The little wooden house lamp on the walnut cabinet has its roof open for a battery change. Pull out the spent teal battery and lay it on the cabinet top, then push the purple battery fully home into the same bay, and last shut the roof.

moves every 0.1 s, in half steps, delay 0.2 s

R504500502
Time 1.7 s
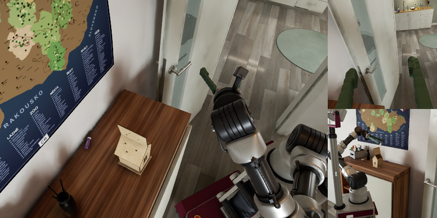C551 R554621388515533593599496486096e599650285

hold
R504496502498498501500
R504492499497496502500
R504488499497494502500
R505484497494492502500
R504480495492488503500
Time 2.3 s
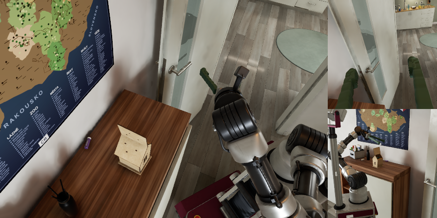C551 R554620388513534593599496487096e600649285

R505476497491486504500e508478504
R507472495489482505500e511476505
R505470494489480505500
R507466495489478505500
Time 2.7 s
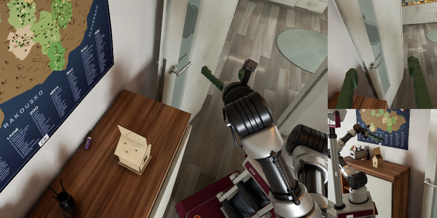C551 R554616387505539592600498495096e605643284

R507462495487476507500
R508460497486474508500e528452512
R507458500484472509500e528452515
R508456501484470509500e532446521
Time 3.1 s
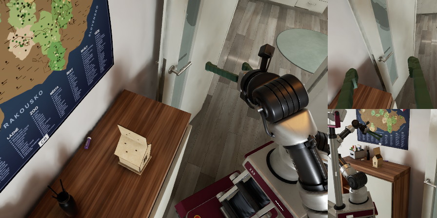C551 R554610385489547587599502512096e615631285

R509454506484468509500e539444526
R510454510485468510500e539444531
R510454515484466512500e541442537
R508456519484464512500e540440543
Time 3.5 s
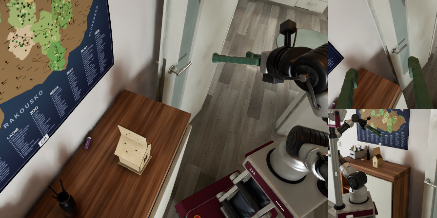C551 R555601385467556576594511533096e626617289

R507458524485466513500e539442551
R504460529485466513500e536444558
R501464536486466515500
R499468543486466515500
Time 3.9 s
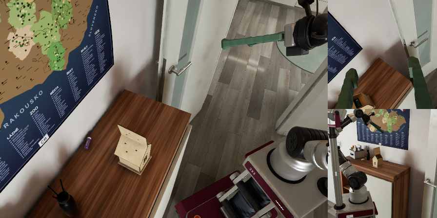C551 R556591389445560557581524553096e640602300

R495476548484466516500
R491482553484468516500
R483490559486470515500
R478500562486474515500
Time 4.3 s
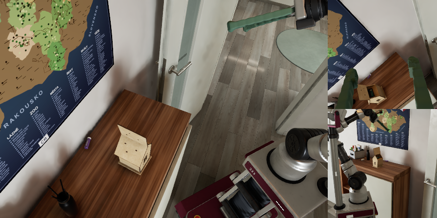C551 R555585397426559534562538568096e651589318

R472510564486474515500e504466603
R461520562489476515500e504472605
R449532549497478512500e499480594
R437542525503480508500e493488579
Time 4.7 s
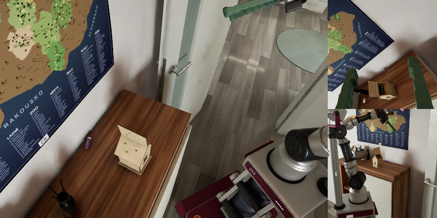C551 R550585410416553510542552575096e655580339

R430548508506482505500e487492571
R430556501508484504500e480494566
R430562498510486503500e474498563
R429568490508486501500
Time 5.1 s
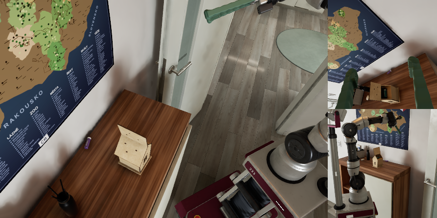C551 R536593416412547496525554580096e654577357

R428572482509486499500
R429574477510488497500
R435578470510488497500
R441578466509488496500e440508543
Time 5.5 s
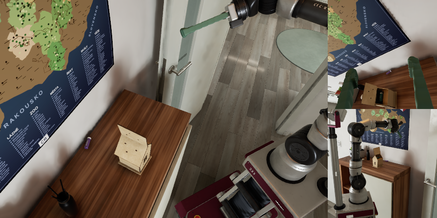C551 R520607414412547489516549586096e649577368

R446578462511488495500e434510535
R448580458511488495500e430512530
R454578459511488495500e430516526
R461572459511488495500e431518520
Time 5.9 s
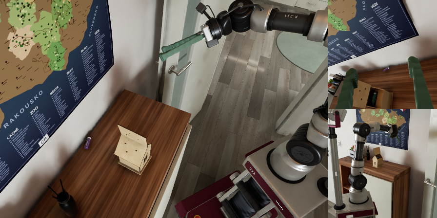C551 R505624406415550485508542591096e640578375

R468570459511490495500e432518514
R471564459511492495500e433518509
R477558460511492495500e435518505
R483554466509492496500e438518503
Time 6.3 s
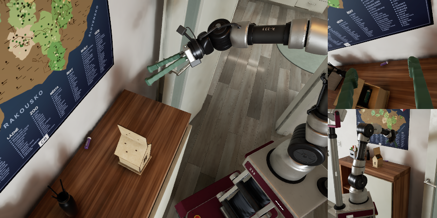C551 R495640397418555482502534594096e631580378

R486546470508492497500e441518500
R490542475508492497500
R492534479508494497500
R496526483505496497500
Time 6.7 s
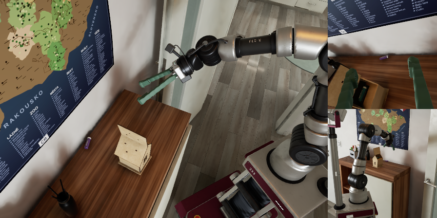C551 R490651388421559481497527596096e624582378

R499518488
R502510496
R506504501500498500500
hold
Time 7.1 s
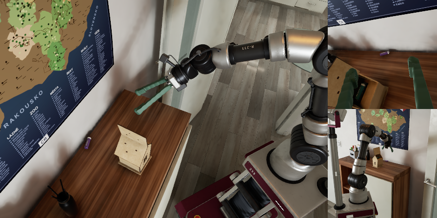C551 R488657384423561481494523597096e621583378

R505500504500500500500
hold
R502502503500500500466
R494510502502500499500
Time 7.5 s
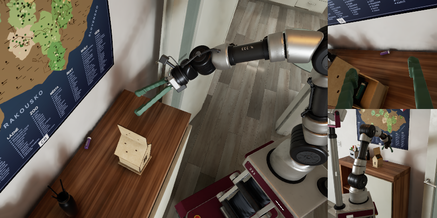C551 R488658384423561481493523597096e621583378

R481522501505500497500
R463540500508498494500
R446554497510496493500
R437562494511498492500
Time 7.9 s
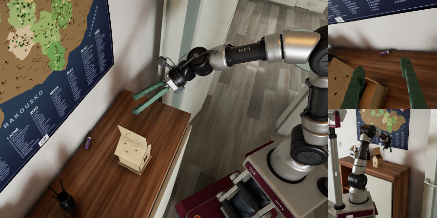C551 R485660383424563482494521598062e618584379

R431568493513498491500
R431568490515498490500
R433566489513498491500
R437564484511498492500
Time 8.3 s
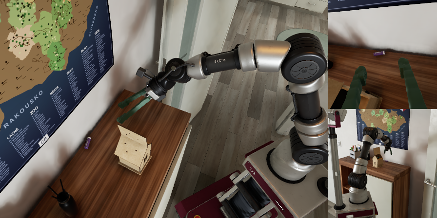C551 R471673382429569485492513599062e601592377

R441562483511498495500
R446560480509498496500
R450556479508498497500e413596447
R463544482505498497500e427590449
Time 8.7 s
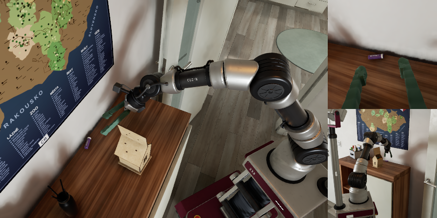C551 R456687378435575490491505599062e584605371

R475530486503500498500e442578463
R490514497503500500500
hold
R505498504
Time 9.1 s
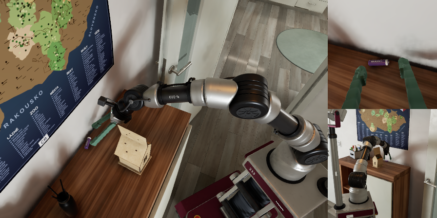C551 R447697374438578493490501599062e573616364

hold
hold
hold
hold
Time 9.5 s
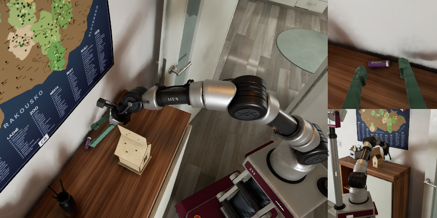C551 R446698374437578493489500599062e573617364

R507496507
hold
hold
hold
hold
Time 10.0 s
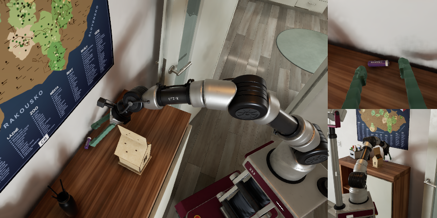C551 R447698374437578493489500599062e573616364

R496508498500502500496
R487516489500504500500
R484522484498504501500
R485520489500504503500
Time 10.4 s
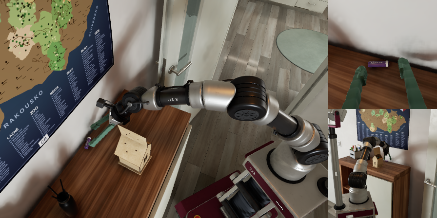C551 R446699374438578494490500600058e572617363

R490520497
R496516501
R497518502
R498514504
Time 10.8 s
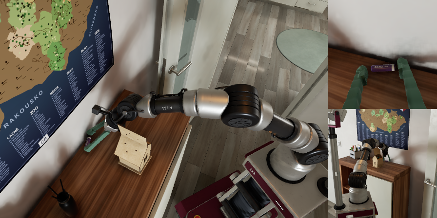C551 R442704371437577495492500600058e569622361

R501508504
hold
hold
R503502505500502500490
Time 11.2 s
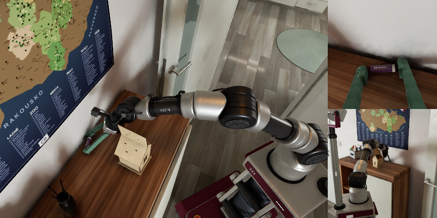C551 R441706371437577495492500600058e568625361

R505502507500502500490
R505500507500500500490
R507498507
R513490511500498500500
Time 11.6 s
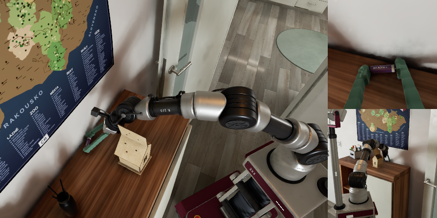C551 R441706371437577495493500600049e568625361

R518480512500494500495
R528466519500486500500
R541462527498474501500
R555472532497462500500
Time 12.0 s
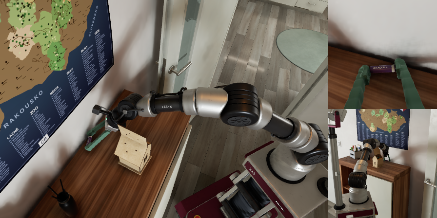C551 R443703372437577493489500599048e569622362

R563486533499456498500
R567494531499452498500
R567496528497450500500e496522574
R568496530497448500500
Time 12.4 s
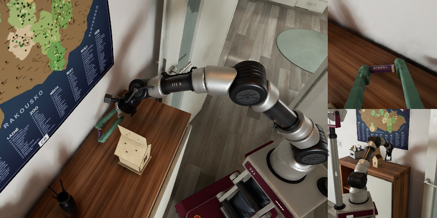C551 R454699378441578477462499592048e575614376

R569496532497450500500
R570498529500450500500
R569500527500450500500
R567508528499450498500
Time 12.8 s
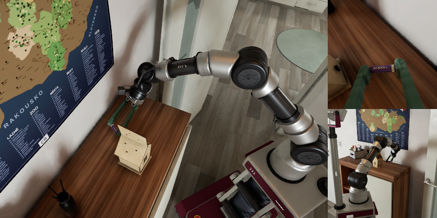C551 R468698383454577456431500572048e580613392

R561518527499454498500
R547528518499466498500
R531534510499478498500
R515530504500488500500
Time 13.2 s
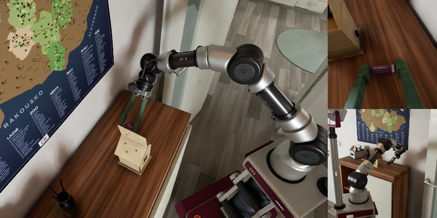C551 R481701389471577443411500545048e581617402

R507522503
hold
R506504501
hold
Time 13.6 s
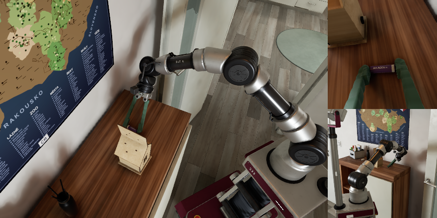C551 R483706389476577441407500538048e579622405

hold
R506502501500500500524
R504500502
R505488504
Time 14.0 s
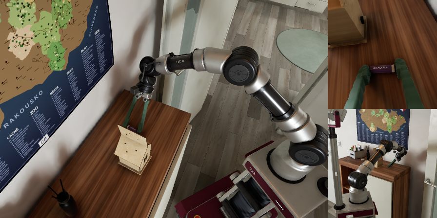C551 R483706389476577441407500538048e579622405

R506472501
R513454493
R518440484
R529430472500500497500e505480472
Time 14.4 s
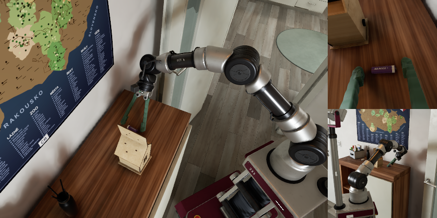C551 R483702389476577441407500538072e579621404

R537426459500498497500
R540424452500498497500
R540426449500498497500
R536430447500496497500
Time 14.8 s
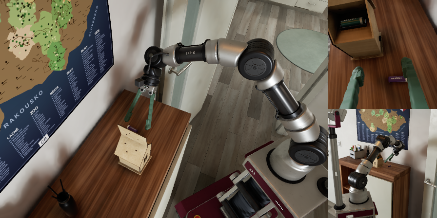C551 R489688382477578442407501538072e586610400

R532438445500496497500
R523450442
R513464442499498498500
R502478452499498498500
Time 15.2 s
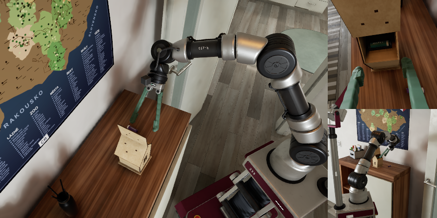C551 R496673370479579442407502536072e594600391

R500490468
R501496484
hold
hold
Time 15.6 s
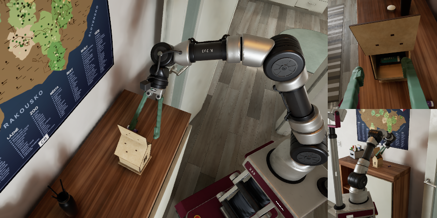C551 R496670360481579442406503535072e596597386

hold
hold
hold
R501508494
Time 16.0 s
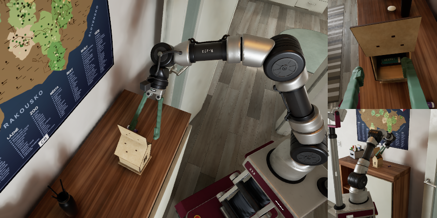C551 R496670360480579442406503535072e596597386

R496518488
R492526481
R491528477
R492526479
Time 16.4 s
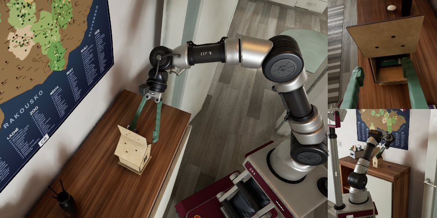C551 R495672358480579442406503535072e595598386

R496522483
R497516490
R497512492
R498508497
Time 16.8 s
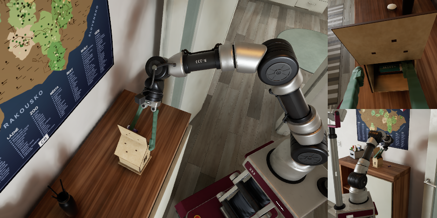C551 R492678354481579442406503535072e592600384

R500506500
R502510503
R502512503
hold
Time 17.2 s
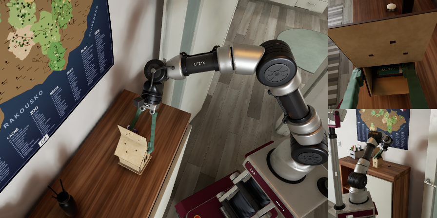C551 R491680353480579442406502535072e591600384

R504510502
hold
hold
R504508502499500496490
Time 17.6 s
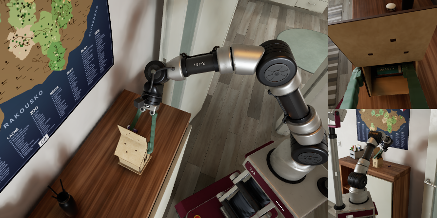C551 R491680353479579442406502535073e591600384

hold
R502506503498498494500
R503500505497496492500
R503498505499498498500
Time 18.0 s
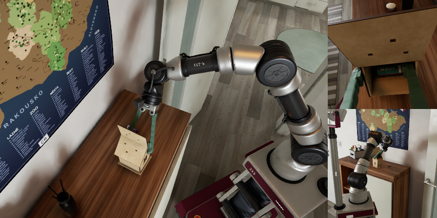C551 R491680353480579442406502535073e591601384

R504498502502500506500
R506496501504502509500e483512497
R505496504503502508500
R505496507501502504506
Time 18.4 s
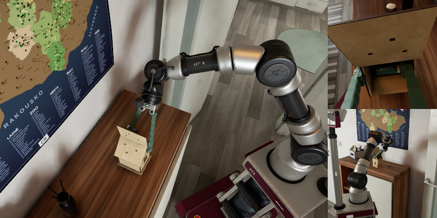C551 R491680353479579442406500535067e591600384

hold
hold
hold
hold
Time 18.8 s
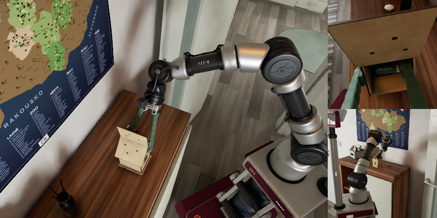C551 R491679353475579444407496536065e594598385

hold
R503498500501498502490
R501496502502498506500
R504496502503502508500
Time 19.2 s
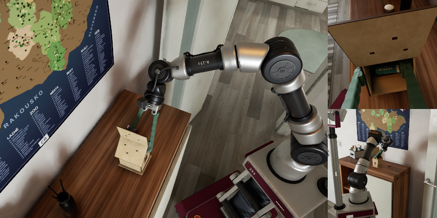C551 R491679353475579444407496535065e594598385

R504498502503506508493
R503496505501508509500
R505496507500510507500
R507496507501514504500
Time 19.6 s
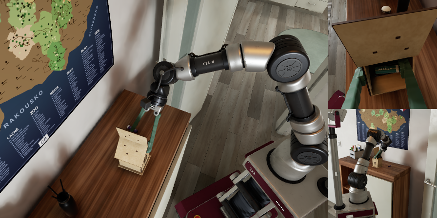C551 R491679353468578447408488537063e597596384

R507498507501516504504
hold
hold
R502498503
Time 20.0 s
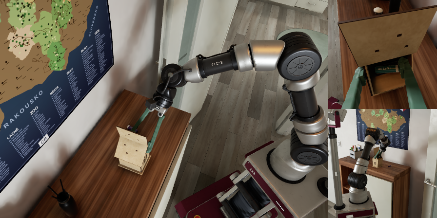C551 R492678354459577451413483546062e602592382

R502498503499500498500
hold
hold
R505498504500500503500
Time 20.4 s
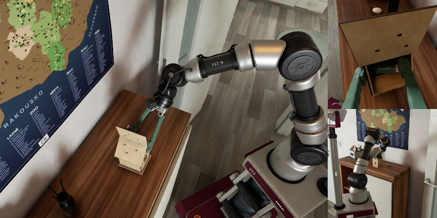C551 R491678355459577451413484547062e602592382

R506498505501502504500
R505498507502508506500
R506498508501514504500
R505498507500510503500
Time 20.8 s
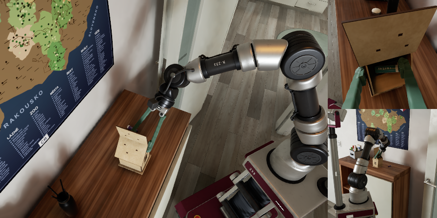C551 R492678355457576452414481548061e604591382

hold
R502500503
hold
R504500502499500498500
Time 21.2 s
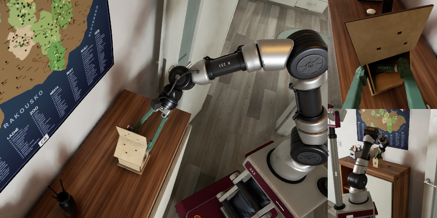C551 R492678356452576455417479552059e606590381

R502504503494500492500
R498508504491500484500
R499508506492504481500
R502508506494510485500
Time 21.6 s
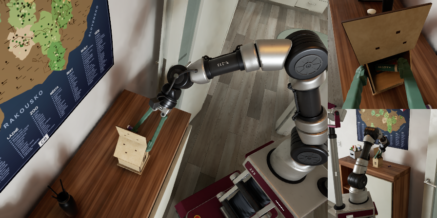C551 R492678356455576453417483553059e605590381

R505506504493512487500
R505502504496510491500
R505500504498506494500
hold
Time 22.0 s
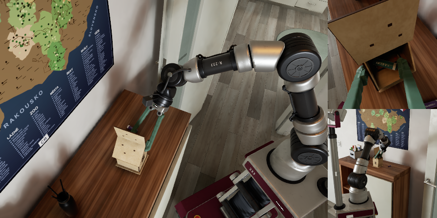C551 R491679356461578452419495559057e602592381

hold
hold
R505492511498500501505
R508484519
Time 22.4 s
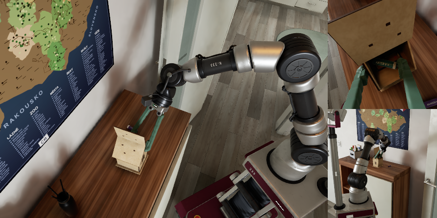C551 R492680356461579453420497560057e601592381

R511476526
R514470530
R511474526
R508482521
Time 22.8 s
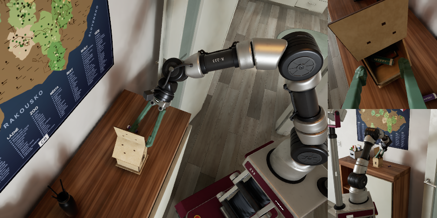C551 R493676360461579452420497560062e603592382

R507490513
hold
hold
hold
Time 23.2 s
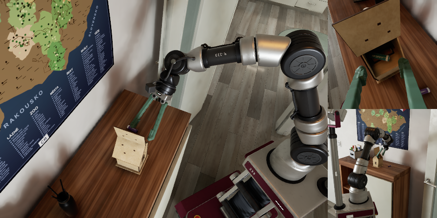C551 R494673364461579452420497560062e605591382

hold
hold
hold
R504498499
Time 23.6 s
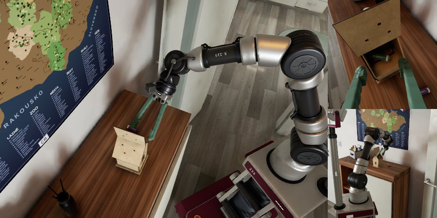C551 R494673363461579452420497560062e605591382

hold
hold
hold
R501498504501490502460
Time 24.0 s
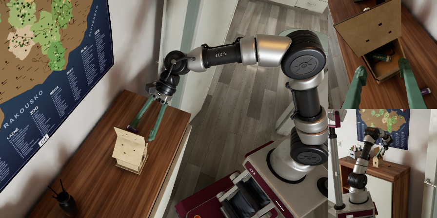C551 R494673363461579452420497560062e605591382

R499496506502478506460
R495496506501466512462
R495496506502456513500
R495496506503450515500
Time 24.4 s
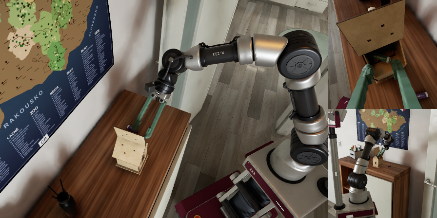C551 R493672363464578449414494551023e603592383

R495498503503450515500
R496500501502450516500
R496500501502450516500
R496500501500450514500
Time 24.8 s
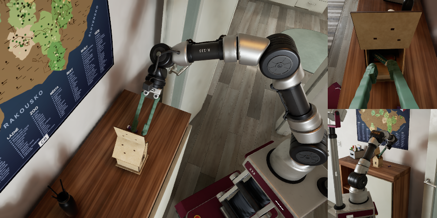C551 R491672364476576440403483517019e595599390

R496502501502452513500e413582488
R497504500503450515500e410588474
R500502493503452515500e412592470
R502504496501462512500
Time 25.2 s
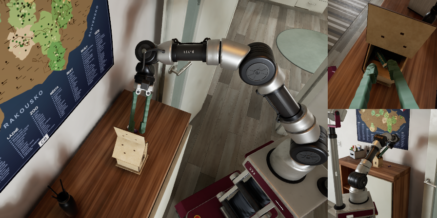C551 R489672364492576435406473480019e584609393

R504502499500474507500
R506500501501486504500
hold
hold
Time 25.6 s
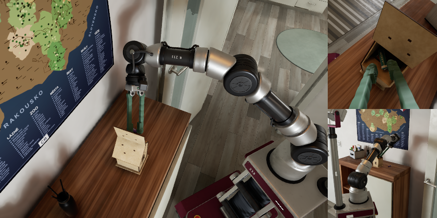C551 R488673363503576436416467456019e575619390

hold
hold
hold
hold
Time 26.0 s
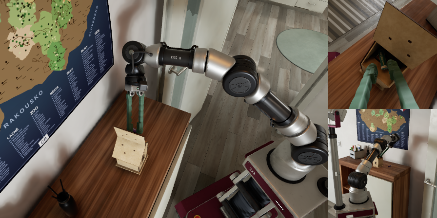C551 R488673363503577436417466456019e574620390

R507500500
hold
hold
R506498501
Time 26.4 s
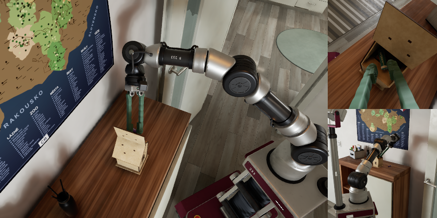C551 R488673363503577436417466456019e574620390

hold
R507506495
R508516487498500501500
R508522480
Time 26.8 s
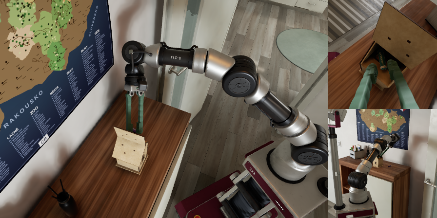C551 R488673363503577436417466456019e574620390

R507526478
R506524481
R506518484
R506510491
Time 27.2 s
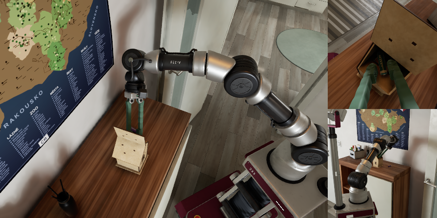C551 R488678359503576435417466456019e574619389

hold
R506498501
hold
hold
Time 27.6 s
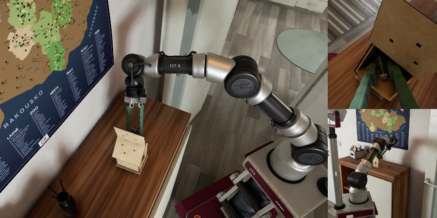C551 R488680357503576435417466456019e574618388

R506500501500500500488
hold
hold
hold
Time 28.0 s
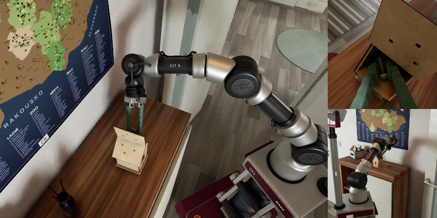C551 R488680357503576435417466456013e574618388

R508496504
R510488510
R512480521
R515474531
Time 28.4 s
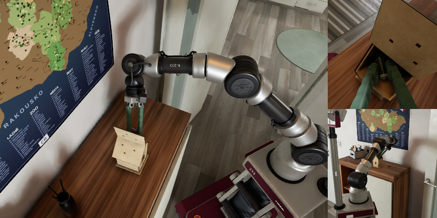C551 R488680357503576435417466456012e574618388

R517474534
R517480530
R514488520
R509494509
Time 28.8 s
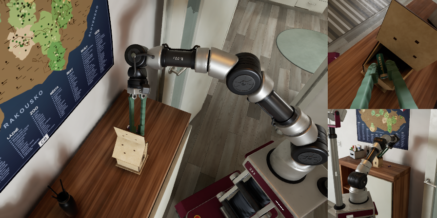C551 R490675363503576435417466456012e576617390

hold
hold
hold
R507498510499510498500
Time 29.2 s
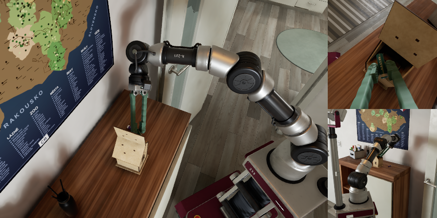C551 R491674365503576435417466456012e577617391

R508498519498522497500
R512498531495536493500
R515500538494548492500
R516506536495554489500
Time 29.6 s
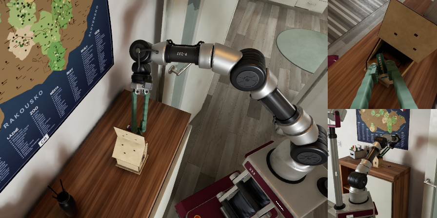C551 R491674367497575434412467466012e579614392

R516512533496556488500
R515516528496554488500
R517520527495554489500
R519526523495554489500
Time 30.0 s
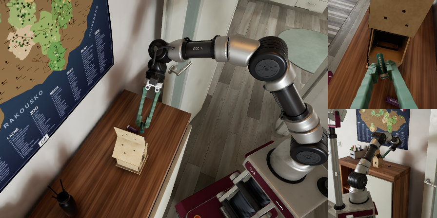C551 R494676374477574436403474505012e590603392

R520530518496554488500
R519532513496556488500
R518532514496556488500
R519534516496554488500
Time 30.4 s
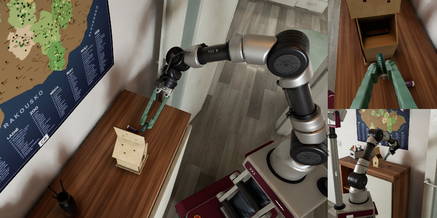C551 R497682378459574447412483545012e600595388

R519534516496554488500
R519536513495554489500
R522538514495554489500
R520542515496554488500
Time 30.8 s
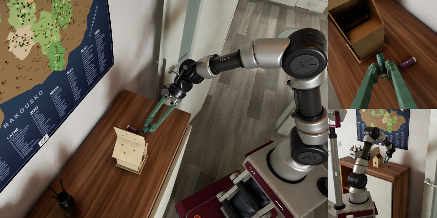C551 R501690381447576464437493577012e607590382

R518548514496550488500
R511550509497536492500
R508548504498522494500
R505538504
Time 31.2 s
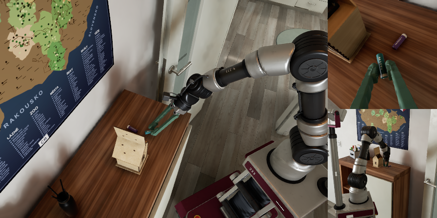C551 R504699383442580482470499595012e609588377

R504524502500502500500
hold
R507504503
R506504501
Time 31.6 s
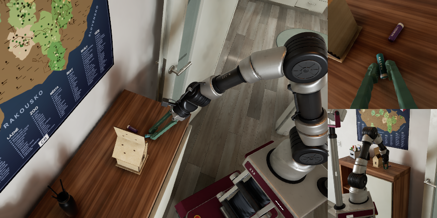C551 R504706384443581486476500597012e605590378

hold
R506504501499500498511
hold
hold
hold
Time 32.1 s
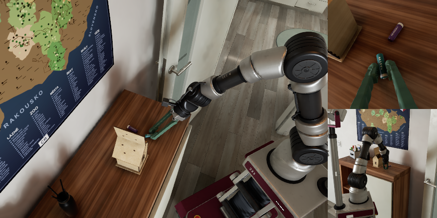C551 R504706384443581486477500597013e605590378

R503502505
R503494505
R501482504498502501500
R493468505498510501500
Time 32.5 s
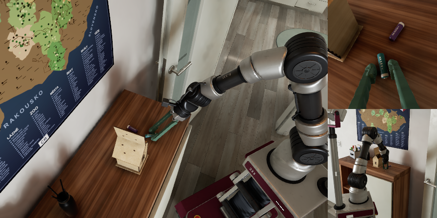C551 R504706383443581486476500597023e605590377

R485460506499520498500
R474468509498536497500
R467482512496548498500
R464492511496552498500
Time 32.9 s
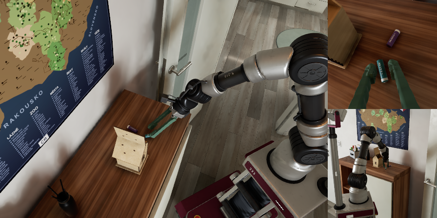C551 R502700384443581490484501599023e607588373

R464494511496554498500
R464494508496554498500
R465494510497552500500
R474496509499542498500
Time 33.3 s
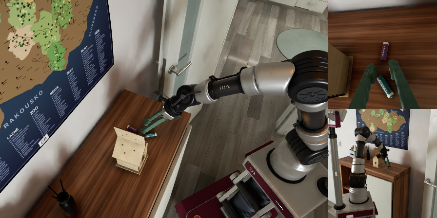C551 R494697386444583508521504598023e602591356

R483496507499532498500
R493496505500518500500
hold
hold
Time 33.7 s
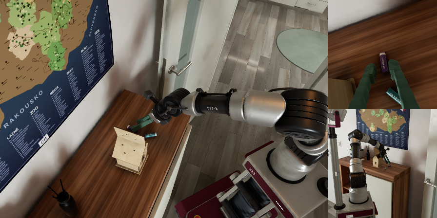C551 R487696388451584523550505586023e593601337

R503500505
hold
hold
hold
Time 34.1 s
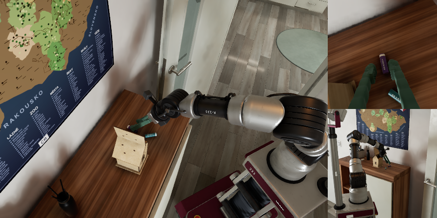C551 R487696388451584525552505585023e593603335

R503498505
hold
hold
hold
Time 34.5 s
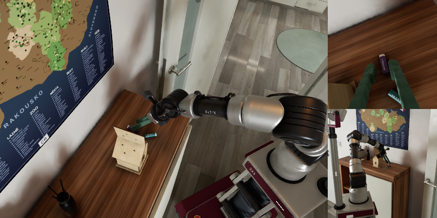C551 R487696388451584525552505585023e593603335

R499508506498498501497
R494518509
R490528514500496500500
R487530512
R490524510
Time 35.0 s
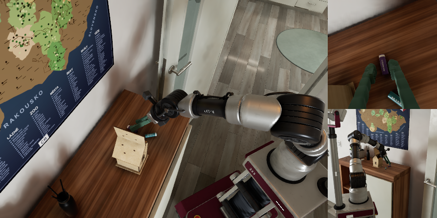C551 R486698389451584524552506586023e591603337

R493516507
R496514505
R496512505
R499508506
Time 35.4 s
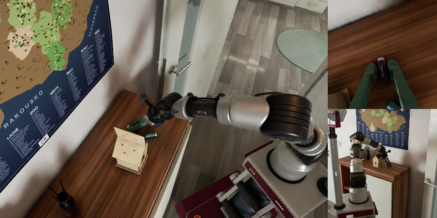C551 R483704390451584523550505586020e587606339

hold
hold
R504500502500498500487
hold
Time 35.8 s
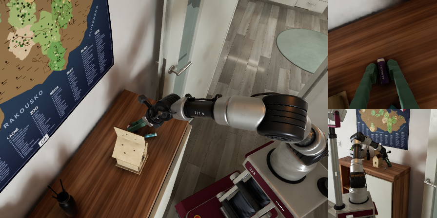C551 R482706391451584523550506586020e586607340

hold
R502500503
R502492503
R502480503
R504458499495500503500
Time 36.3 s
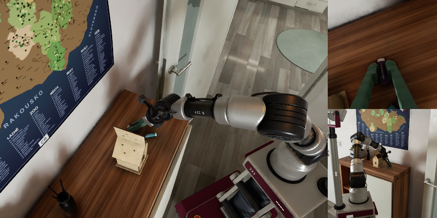C551 R482706391451584523550505587012e586607340

R509436491489498505500
R513420481478494511500
R518410467464488516500e537454565
R522406455455484520500e541454579
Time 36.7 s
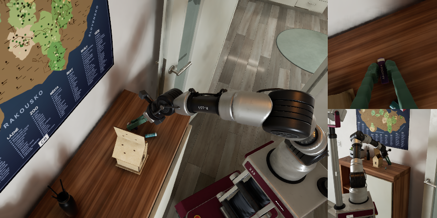C551 R483698390449584520549509587012e590603341

R523406449452482522500
R519418440455484520500
R515438435463486517500
R512460437472490513500
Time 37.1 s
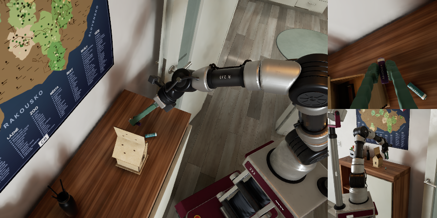C551 R486679380437577490537541584012e605589358

R508480453481494508500
R506490471491496504500
R503496488
hold
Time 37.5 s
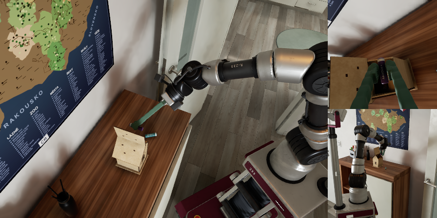C551 R488669367431566470526561575012e612586363

hold
hold
R501512494
R498524487
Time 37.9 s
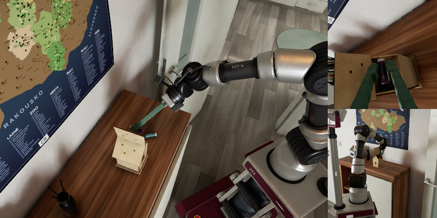C551 R488669365431566469525562575012e612586363

R495532479499502498500
R495534476
R497534478
R498526484
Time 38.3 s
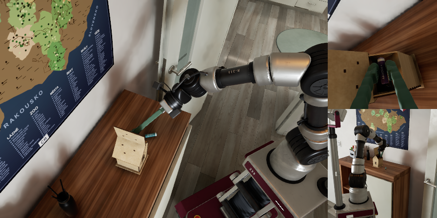C551 R487674362432566469526562574012e610587362

R499516491
R501510494
hold
R503500500
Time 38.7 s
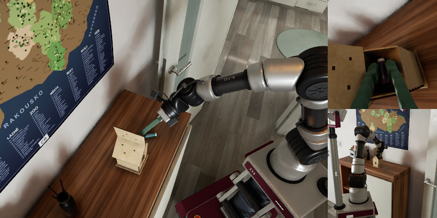C551 R486680358432566469526562574012e607588361

hold
hold
R503500500500500500510
R502500499500500500503
R503500500
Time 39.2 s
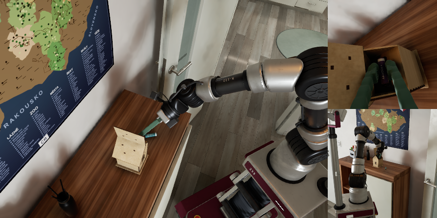C551 R486680357432566469526562574013e606588360

R504498502
R506496508503500500500
R507496513506500501500
R508494514510500497500
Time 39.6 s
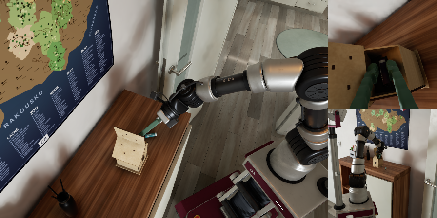C551 R486680357432566469526562574015e606588360

R508492514515500494500
R505494511514500495500
R505498507
hold
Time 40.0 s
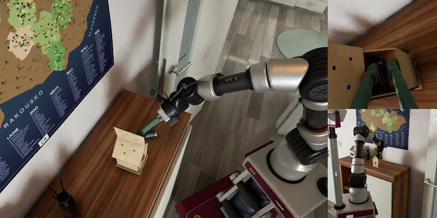C551 R486678360433570475528554579015e608588359

hold
R503500498506500498496
R502502496514502495500
R501504494515502494500
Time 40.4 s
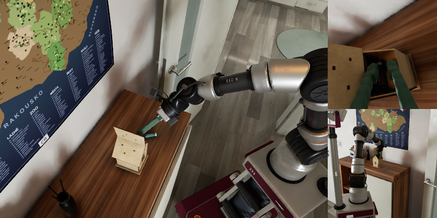C551 R486679360434571477528552580015e608588358

R500506497514500495500
R503510500
R503510500
R502512503
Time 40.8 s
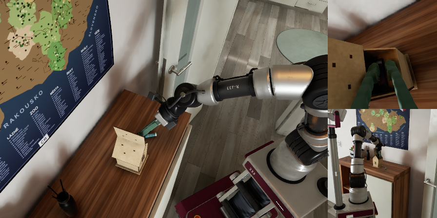C551 R486680359437576484530543585011e608588353

R502518503
R503526500
R503532500
R503536500502500496500
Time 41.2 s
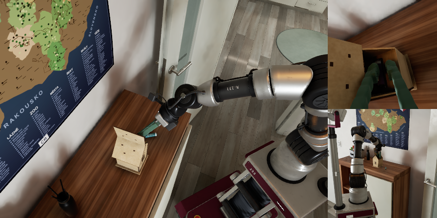C551 R486680359436575484530544585013e607588353

R502540499
R502540499
hold
hold
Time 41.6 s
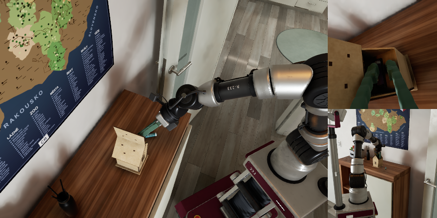C551 R486680359434574484530545585014e607588354

R503526500
R505510504
R511488509508500494500
R520462515512500496500
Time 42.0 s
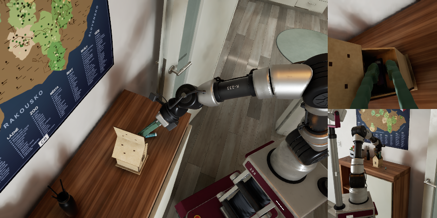C551 R486680359435574484530544585013e608588354

R525432514519500499500
R527414513525502497500
R517406503527502496500
R507406493527502496500
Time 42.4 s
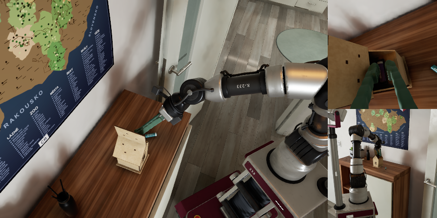C551 R490671361437577492531534589011e613586351

R498412477525502497500e472538402
R493420459523502498500e458556380
R483450428519500499500e444574373
R477482416514500500500e436582386
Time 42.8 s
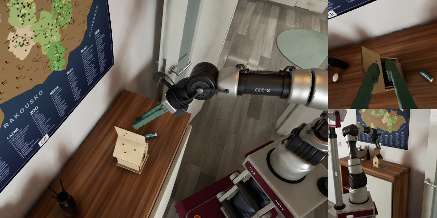C551 R490652359439579507533517593011e619586340

R475514427510500500500e437576415
R481536452506500501500e442564443
R493548483
R500548507
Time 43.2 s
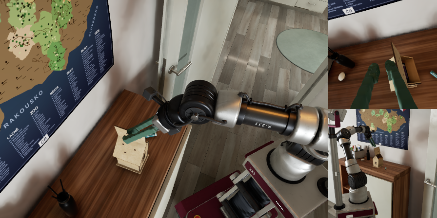C551 R485650343440579515533507594011e615596320

R509524526
R515498538
R520482549
R522482555
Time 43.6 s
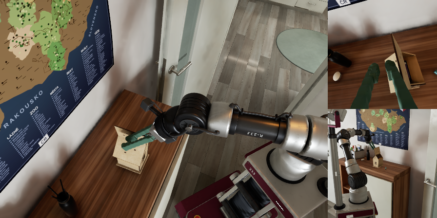C551 R484658345440579515533507594011e613599318

R524492557
R525502559
R522514555
R522528551
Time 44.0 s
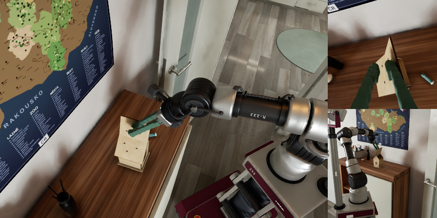C551 R488657356440579515533508594011e615594324

R517540542
R515546531
R511550522
R507552513
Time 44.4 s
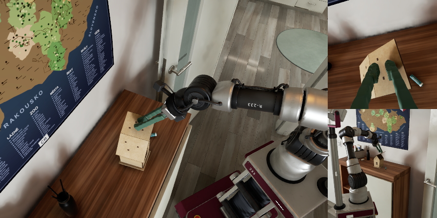C551 R492664366440579515533508594011e616591329

R505544504
R503532498
R502518496
R503512498
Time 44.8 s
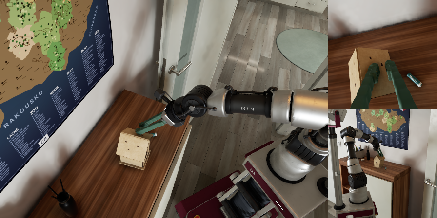C551 R492675368440579515533508594011e613592331

R502508499
R502504499
R502502499
hold
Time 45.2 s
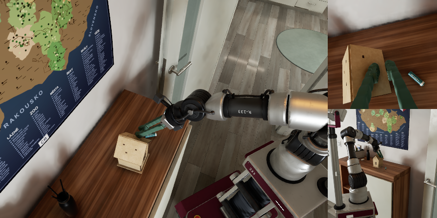C551 R492678367440579515533508594011e612592331

R503500500
R503500500
hold
hold
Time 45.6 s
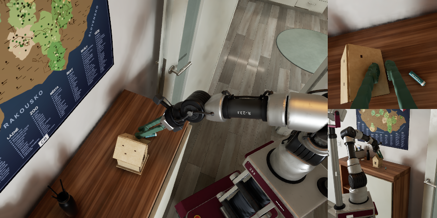C551 R492679367440579515533508594011e612592331

R503498500
hold
R503496505500500500540
R510482520500500500540
R518466536501500502540
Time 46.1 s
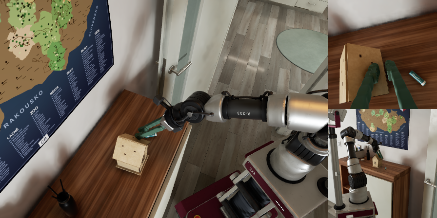C551 R492679367440579515533508594011e612593331

R531444547501500502540
R541428547500500500540
R556420536500502500527
R567422521
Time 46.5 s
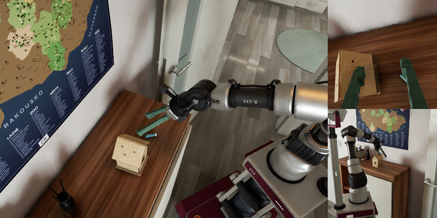C551 R496671374440578515533507594082e615589335

R573430502e543494477
R570440492e531506453
R553456489e511518440
R536470489e493520446
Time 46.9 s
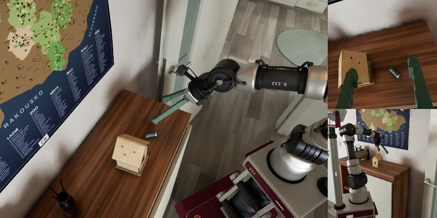C551 R509657378440579515533508594096e630583339

R521484495e479518461
Re470516472
hold
hold
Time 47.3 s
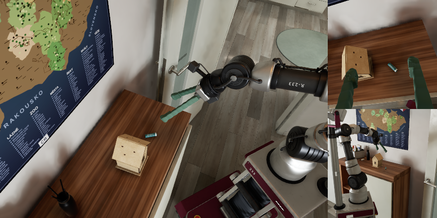C551 R515652376440579515533507594096e637583334

hold
hold
R509492499
hold
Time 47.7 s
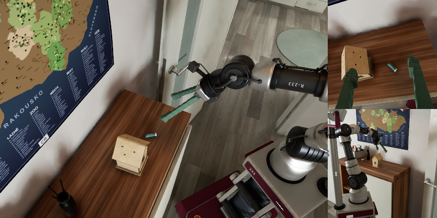C551 R515652376440579515534507594096e637583333

R509492499
hold
hold
hold
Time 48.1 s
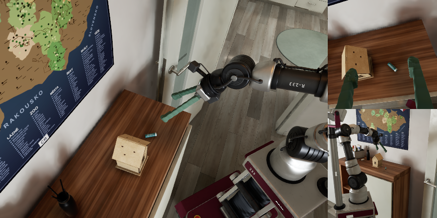C551 R515652376440579515534507594096e637583333

hold
hold
hold
hold
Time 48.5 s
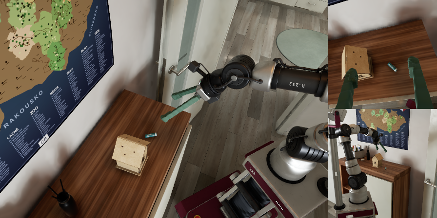C551 R515652376440579515534507594096e638583333

hold
hold
hold
hold
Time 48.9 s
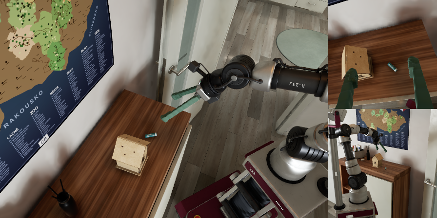C551 R515652376440579515534507594096e638583333

hold
hold
hold
hold
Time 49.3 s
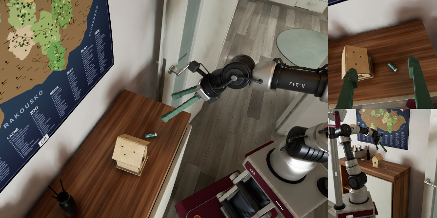C551 R515652376440579515534507594096e638583333

hold
hold
hold
hold
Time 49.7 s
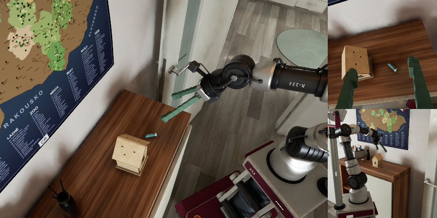C551 R515652376440579515534507594096e638583333

done
